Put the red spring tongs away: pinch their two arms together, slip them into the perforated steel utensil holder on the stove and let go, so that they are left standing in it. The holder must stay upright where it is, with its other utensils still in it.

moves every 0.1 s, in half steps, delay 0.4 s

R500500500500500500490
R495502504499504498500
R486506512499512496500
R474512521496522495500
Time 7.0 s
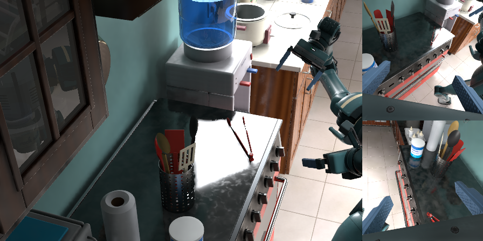C535 R584735643439556444421462548110e628767713 L584724527467556576593508535110e646750466

R464516528495532493500
R460518534494536491500
R458520534494536491500
R458520536494538491500
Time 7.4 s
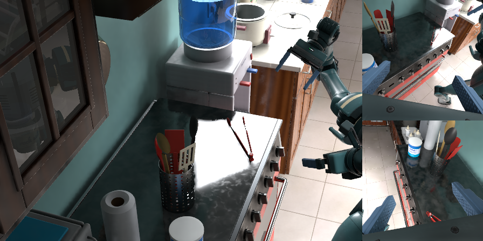C535 R582736645437557447423464553100e629767713 L584724527467556576593508535110e646750466

R460520535494538491500
R460520535494536491500
R461522533494536491500
R461522533493538492500
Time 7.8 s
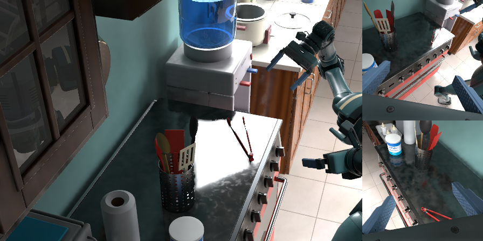C535 R574740652429559462437471572100e635766713 L584724527467556576593508535110e646750466

R463522532494538491500
R466524533495536493500e495484498
R468526532495538493500e492480497
R469528530493538494500e492480497
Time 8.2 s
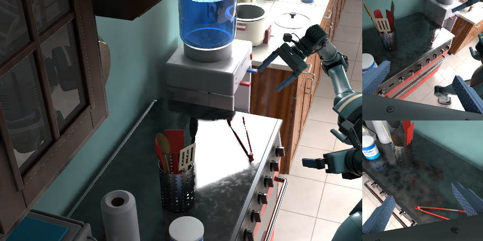C535 R565744659425563480458478588100e639763713 L584724527467556576593508535110e646750466

R471528529493538494500
R473530528495536493500
R474532526495536493500
R476534525493538494500
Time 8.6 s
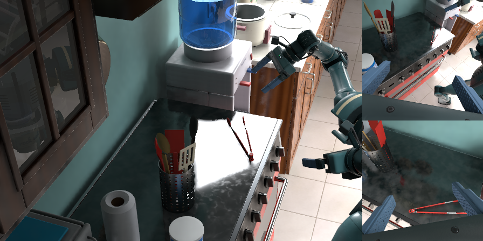C535 R558749666425566497482484597100e638759713 L584724527467556576593508535110e646750466

R478536526494538496500
R482538525496538495500
R485540521497538497500
R489542520495538498500
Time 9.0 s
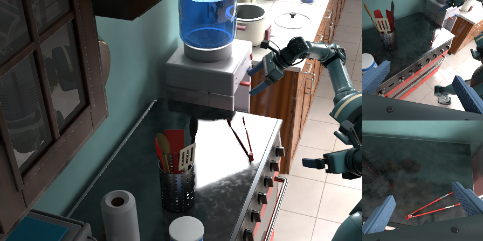C535 R552756672430570514508489599100e636754712 L584724527467556576593508535110e646750466

R490546519495538498500
R492548518495538498500
R494550517495538498500
R498550516496538500500
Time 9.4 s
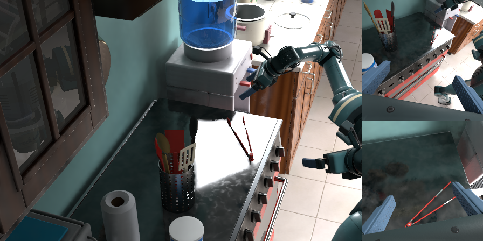C535 R548764676438573530535492593100e631751711 L584724527467556576593508535110e646750466

R500550515497538499500
R502550514497538499500e471494492
R503550514496538500500e478480489
R504550511496538500500e478474487
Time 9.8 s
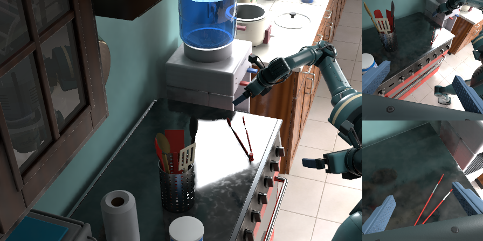C535 R547774680449575542560495580100e625750710 L584724527467556576593508535110e646750466

R506552510496538501500e474474484
R506552510498538501500e472476485
R507552512498538501500e472478483
R506554515496538501500e471492488
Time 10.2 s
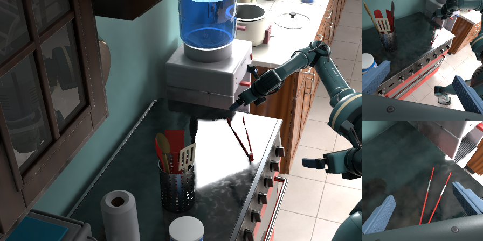C535 R547785683463577553580497561100e620749709 L584724527467556576593508535110e646750466

R507556517494538502500e474508493
R505550517496532501500e478504494
R504538516498524501500e484500493
R502522510498514501500e492500497
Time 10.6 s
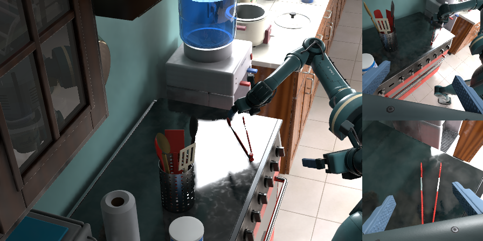C535 R548796686478577560593498536100e614744706 L584724527467556576593508535110e646750466

Re497502499
hold
R500500500
R500500500500500500500
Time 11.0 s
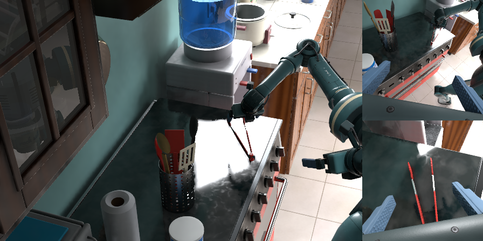C535 R549806689491579561599500516100e609744704 L584724527467556576593508535110e646750466

R497504510
R493512526497500499500
R492522544496500500500
R491528558494500500500
R489534563494500500500
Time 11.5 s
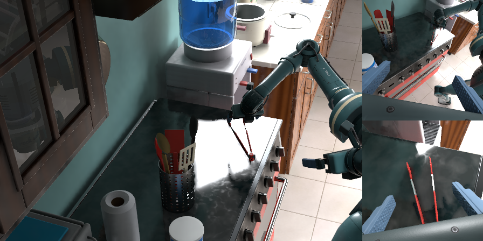C535 R549806689491579561599500515100e609745704 L584724527467556576593508535110e646750466

R489540563493500499500
R488546556493500499500
R490552551
R492550540496500500500
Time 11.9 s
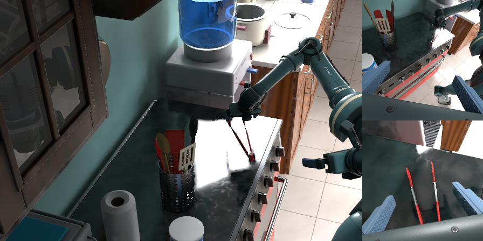C535 R547811698491581558599500515100e612742704 L584724527467556576593508535110e646750466

R496542527
R499526513
R500512504
hold
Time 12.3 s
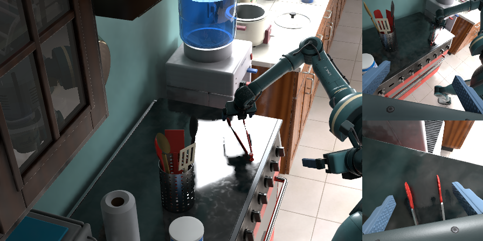C535 R545820710492583555599500514100e613743705 L584724527467556576593508535110e646750466

hold
R500500500500500500460
R500500500500500500460
R500500500500500500460
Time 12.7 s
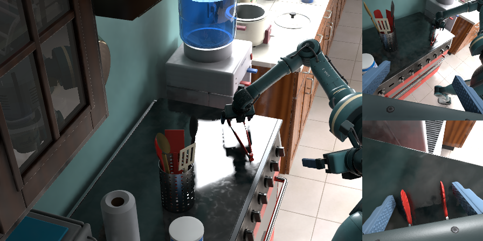C535 R544826714492584554599500514100e612745705 L584724527467556576593508535110e646750466

R500500500500500500460
R500498500500500500460
R500500500500500500460
R499500498500500500490
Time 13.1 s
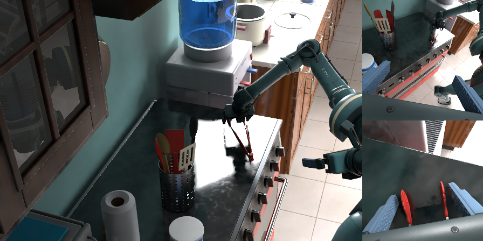C535 R544826714492584554599500514084e612745705 L584724527467556576593508535110e646750466

R499500498500500500490
R500500500500500500490
R500500500500500500490
R502500499500500500490
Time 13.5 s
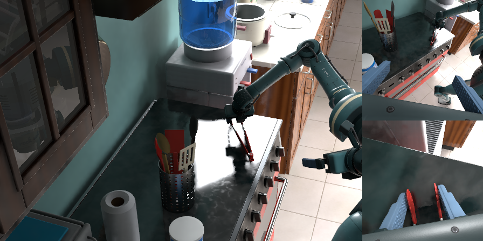C535 R544826714492584554599500514048e612745705 L584724527467556576593508535110e646750466

R500500500500500500490
R500498500500500500490
R500498500500500500490
R500500500500500500490
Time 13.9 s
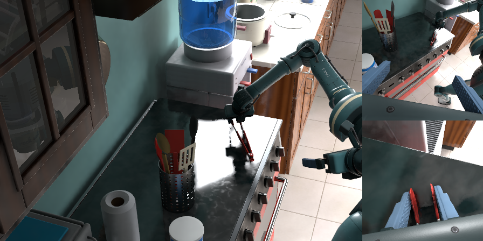C535 R544826714492584554599500514042e612745705 L584724527467556576593508535110e646750466

R500500500500500500490
hold
R500500500500500500497
hold
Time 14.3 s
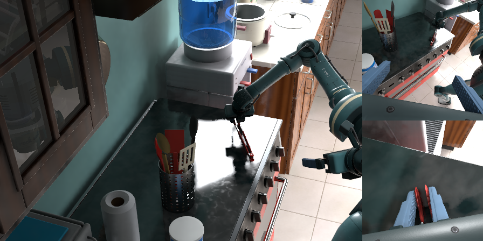C535 R544826714493584554599500514022e612745705 L584724527467556576593508535110e646750466

hold
hold
R501484497
R500460496498500501500
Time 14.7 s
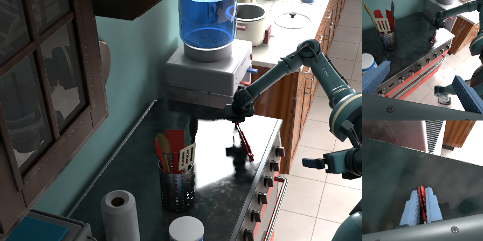C535 R544826714492584554599500514012e612745705 L584724527467556576593508535110e646750466

R500434489496500500500
R501414482496500500500
R504406473496500500500
R505406465496500500500
R507410458493500499500
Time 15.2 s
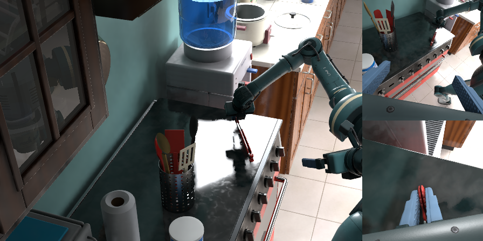C535 R545821713492584553599500515012e613743705 L584724527467556576593508535110e646750466

R507414452
R507418443495500498500
R509422436495500498500
R509428432493500499500
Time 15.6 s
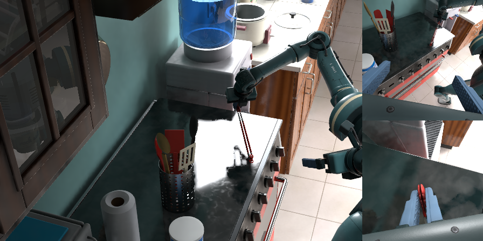C535 R546802707492586550599500515012e618737704 L584724527467556576593508535110e646750466

R510434429e489470478
R508448439496502500500e494454468
R506468457e497458471
R502484478e500476485
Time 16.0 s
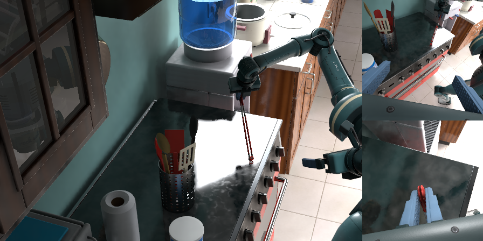C535 R547784694493588546599500515012e619732702 L584724527467556576593508535110e646750466

hold
R500500500
R500500500500500500494
hold
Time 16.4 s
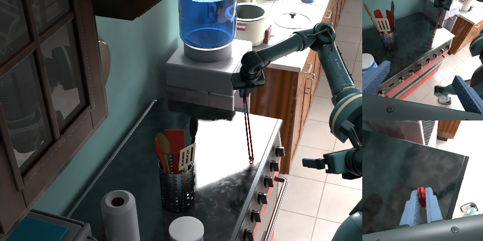C535 R549775683494589544599500514012e618725697 L584724527467556576593508535110e646750466

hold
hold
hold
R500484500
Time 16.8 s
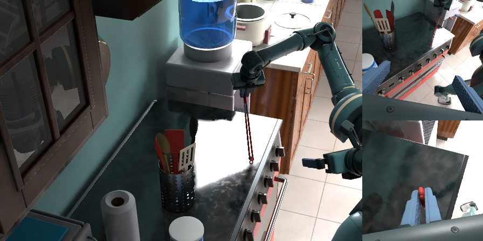C535 R549775683493590544599500514007e618724696 L584724527467556576593508535110e646750466

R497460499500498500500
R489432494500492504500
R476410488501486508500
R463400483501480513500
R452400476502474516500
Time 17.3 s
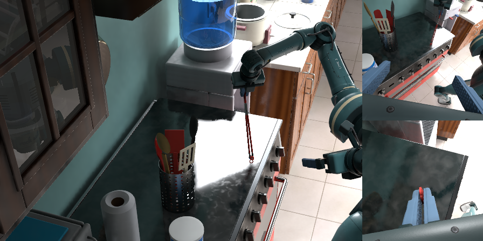C535 R549773683494590544599500515008e618723696 L584724527467556576593508535110e646750465

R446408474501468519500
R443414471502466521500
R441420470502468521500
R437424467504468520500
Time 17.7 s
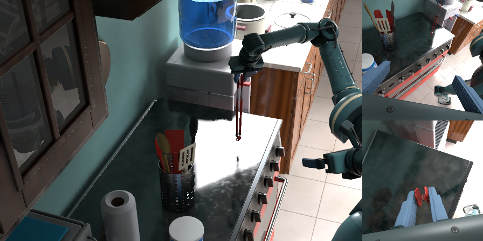C535 R543754680483589543596506526024e618718692 L584724527467556576593508535110e646750466

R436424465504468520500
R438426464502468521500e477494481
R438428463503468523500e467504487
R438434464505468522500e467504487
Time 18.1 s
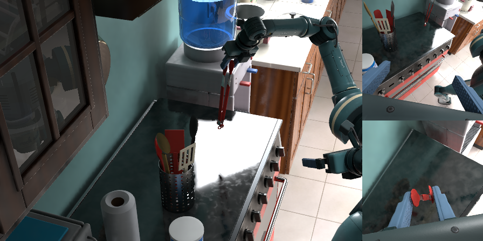C535 R531736674461584538586519547037e616714687 L584724527467556576593508535110e646750466

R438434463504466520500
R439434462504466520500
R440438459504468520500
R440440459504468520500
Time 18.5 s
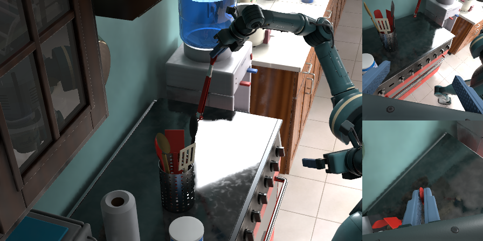C535 R518721667442576528569528566006e611712682 L584724527467556576593508535110e646750466

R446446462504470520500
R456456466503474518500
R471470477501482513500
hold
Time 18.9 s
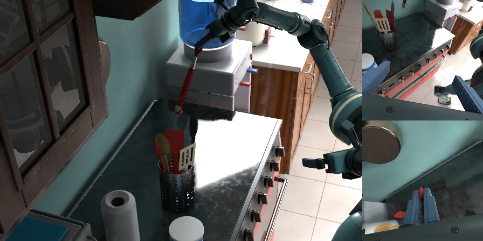C535 R505708659427567515547534581006e605711677 L584724527467556576593508535110e646750465

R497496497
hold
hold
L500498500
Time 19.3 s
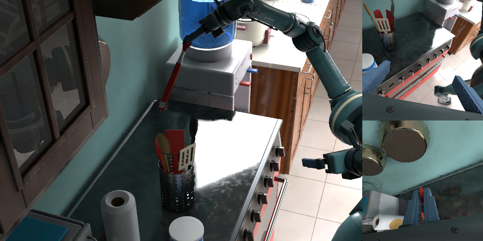C535 R497700653419559503530537588006e600711672 L584724527467556576593508535110e646750465

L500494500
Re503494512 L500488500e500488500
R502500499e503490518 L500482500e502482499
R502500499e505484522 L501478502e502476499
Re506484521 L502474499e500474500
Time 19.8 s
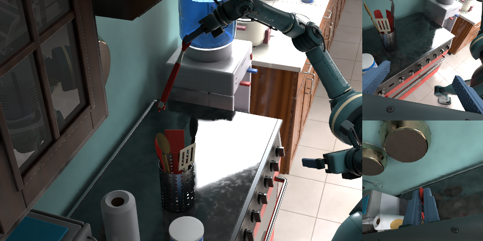C535 R497700652419558503530537588006e600711671 L584724527467556576593508535110e646750466

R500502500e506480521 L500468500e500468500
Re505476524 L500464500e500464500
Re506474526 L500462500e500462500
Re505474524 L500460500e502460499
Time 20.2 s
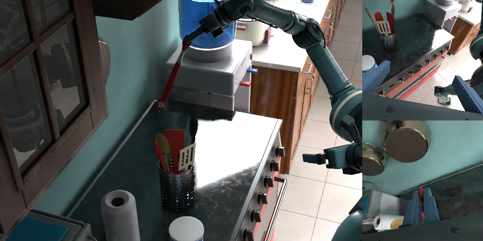C535 R497700652419558503530537588006e600709674 L584720527467556576593508535110e646747466

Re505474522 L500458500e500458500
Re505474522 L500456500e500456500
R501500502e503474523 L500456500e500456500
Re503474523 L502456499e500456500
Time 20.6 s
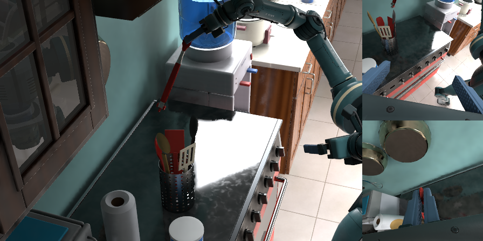C535 R497700652419558503530537588006e601704679 L584712527467556576593508535110e646739466

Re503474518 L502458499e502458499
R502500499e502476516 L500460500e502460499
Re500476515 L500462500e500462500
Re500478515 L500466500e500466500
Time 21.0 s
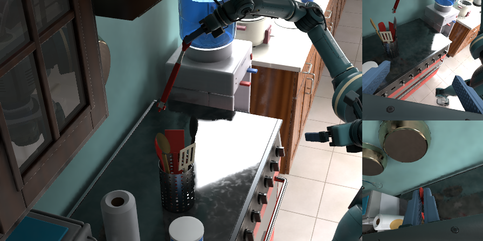C535 R497700653419558503530537588006e602699684 L584703527467556576593508535110e646730466

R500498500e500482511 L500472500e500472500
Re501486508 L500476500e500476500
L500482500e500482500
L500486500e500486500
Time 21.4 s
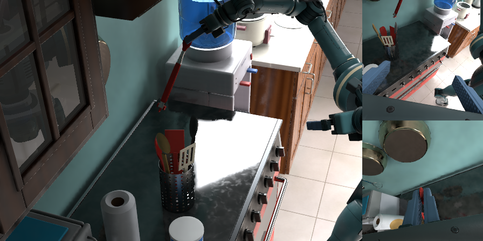C535 R497700652419558503530537588006e602693687 L584694527467556576593508535110e646721466

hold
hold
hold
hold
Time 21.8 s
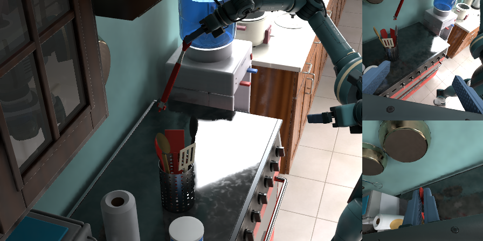C535 R497700652419558503530537588006e602690689 L584690527467556576593508535110e646716465

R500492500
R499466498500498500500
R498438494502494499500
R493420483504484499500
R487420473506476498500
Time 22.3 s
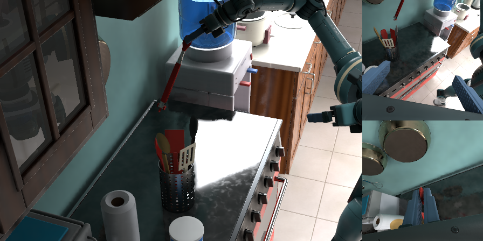C535 R497700652419558503530537588006e602690689 L584689527467556576593508535110e646715465

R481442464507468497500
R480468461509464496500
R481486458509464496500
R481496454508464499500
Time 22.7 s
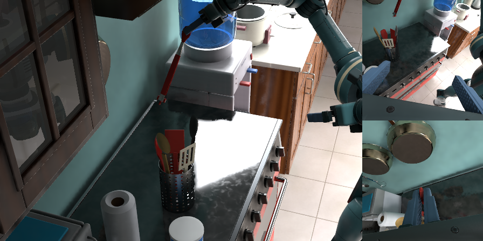C535 R497689651420559499525535590006e601685685 L584689527467556576593508535110e646715465

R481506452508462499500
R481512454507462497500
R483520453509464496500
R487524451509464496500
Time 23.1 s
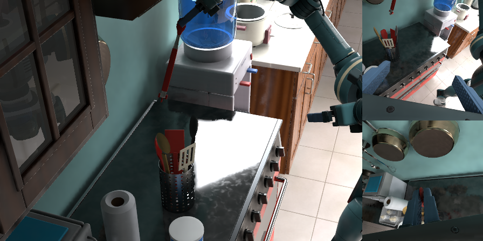C535 R493681643424563484504529596006e595683677 L584689527467556576593508535110e646715465

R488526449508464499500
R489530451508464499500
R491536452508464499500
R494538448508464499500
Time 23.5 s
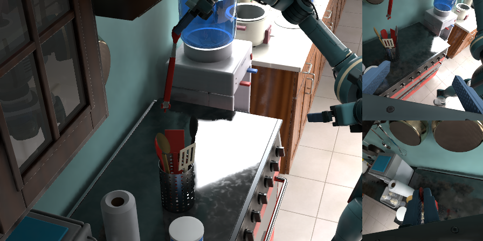C535 R489684633432566468478524595006e588685671 L584689527467556576593508535110e646715465

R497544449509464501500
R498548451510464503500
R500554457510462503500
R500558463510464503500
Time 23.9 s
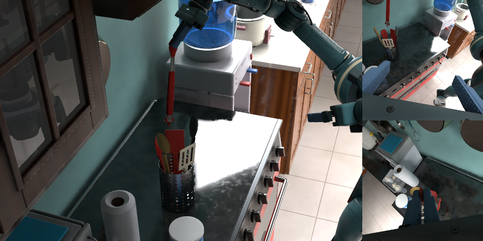C535 R487690622444570456454518587006e581688664 L584689527467556576593508535110e646715466

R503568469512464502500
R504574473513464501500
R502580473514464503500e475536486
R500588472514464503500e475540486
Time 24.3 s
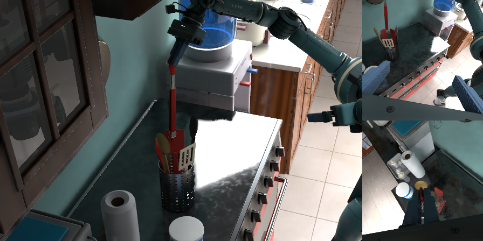C535 R486701612456573447432512573006e576692659 L584689527467556576593508535110e646715466

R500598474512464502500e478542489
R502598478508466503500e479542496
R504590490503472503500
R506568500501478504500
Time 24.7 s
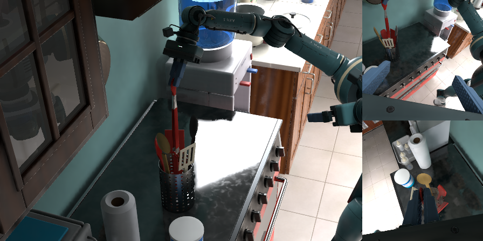C535 R486716606469577445416504553006e571698656 L584689527467556576593508535110e646715466

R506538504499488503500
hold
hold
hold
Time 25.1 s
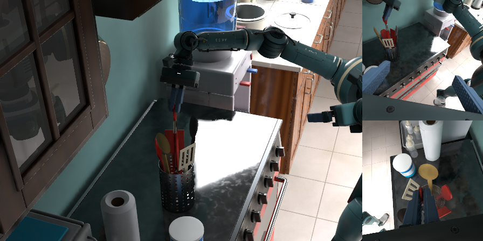C535 R486736601481581444405500532006e567707655 L584689527467556576593508535110e646715466

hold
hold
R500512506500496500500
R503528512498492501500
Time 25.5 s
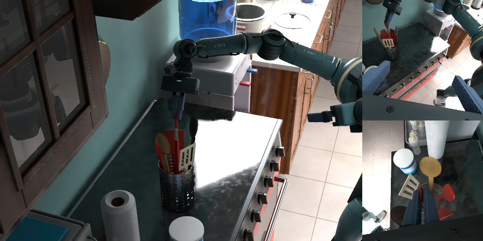C535 R487741602483580443404498526006e567709657 L584689527467556576593508535110e646715466

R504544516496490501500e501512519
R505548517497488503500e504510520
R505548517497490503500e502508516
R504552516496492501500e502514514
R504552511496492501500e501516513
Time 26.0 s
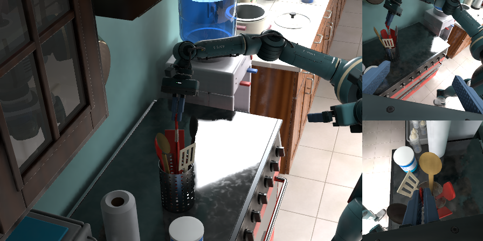C535 R487745603485580441403498523006e566711658 L584689527467556576593508535110e646715466

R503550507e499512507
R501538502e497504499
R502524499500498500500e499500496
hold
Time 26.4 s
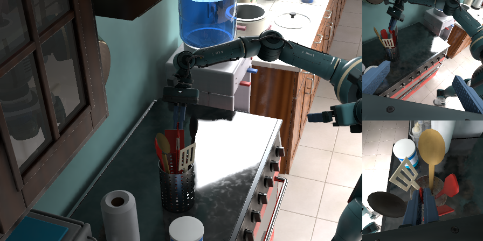C535 R488756606488578438401497516006e567713662 L584689527467556576593508535110e646715465

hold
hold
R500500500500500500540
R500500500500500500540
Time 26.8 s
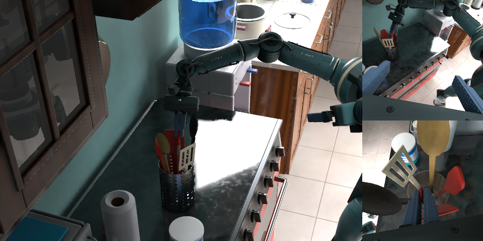C535 R488763607488577438401496514006e567715662 L584689527467556576593508535110e646715465

R500500500500500500540
R500498500500500500538
hold
hold
hold
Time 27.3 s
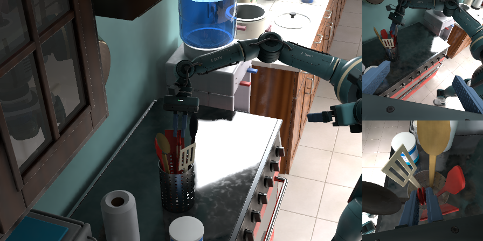C535 R488763607489577438401496514019e566715662 L584689527467556576593508535110e646715465

hold
R500488506
R502468516
R505442528500500500520
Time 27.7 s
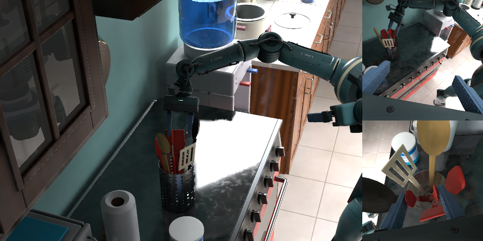C535 R488763607489577438401496514057e566715662 L584689527467556576593508535110e646715465

R507420538
R509408544
R509400548
R508406546
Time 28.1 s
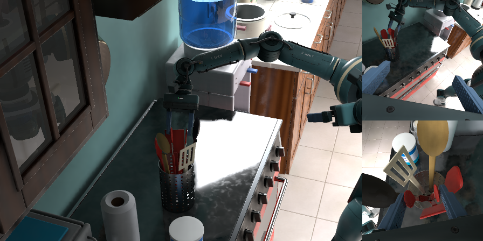C535 R489760608489577438401497514057e567714663 L584689527467556576593508535110e646715465

R508418540500500500500
R504444526
R503472512
R501494502
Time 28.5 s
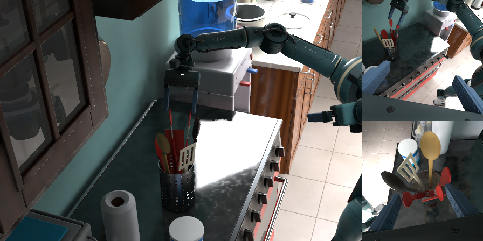C535 R490742617488577438401496514077e570707665 L584689527467556576593508535110e646715465

hold
hold
hold
hold
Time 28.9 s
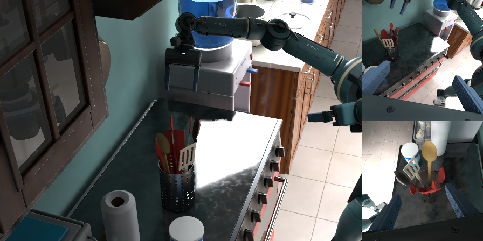C535 R492729623488577438401496514077e571703663 L584689527467556576593508535110e646715465

hold
hold
hold
hold
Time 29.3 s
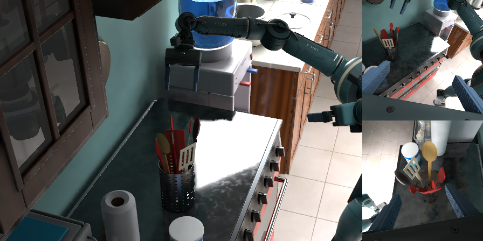C535 R492729623488577438401497514077e571703663 L584689527467556576593508535110e646715465

hold
hold
hold
hold
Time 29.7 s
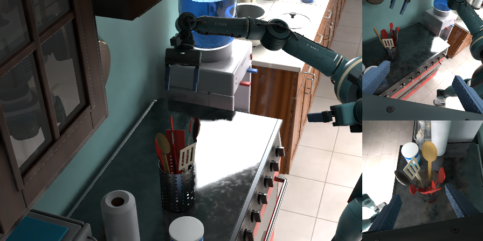C535 R492729623489577438401497514077e571703663 L584689527467556576593508535110e646715465

done
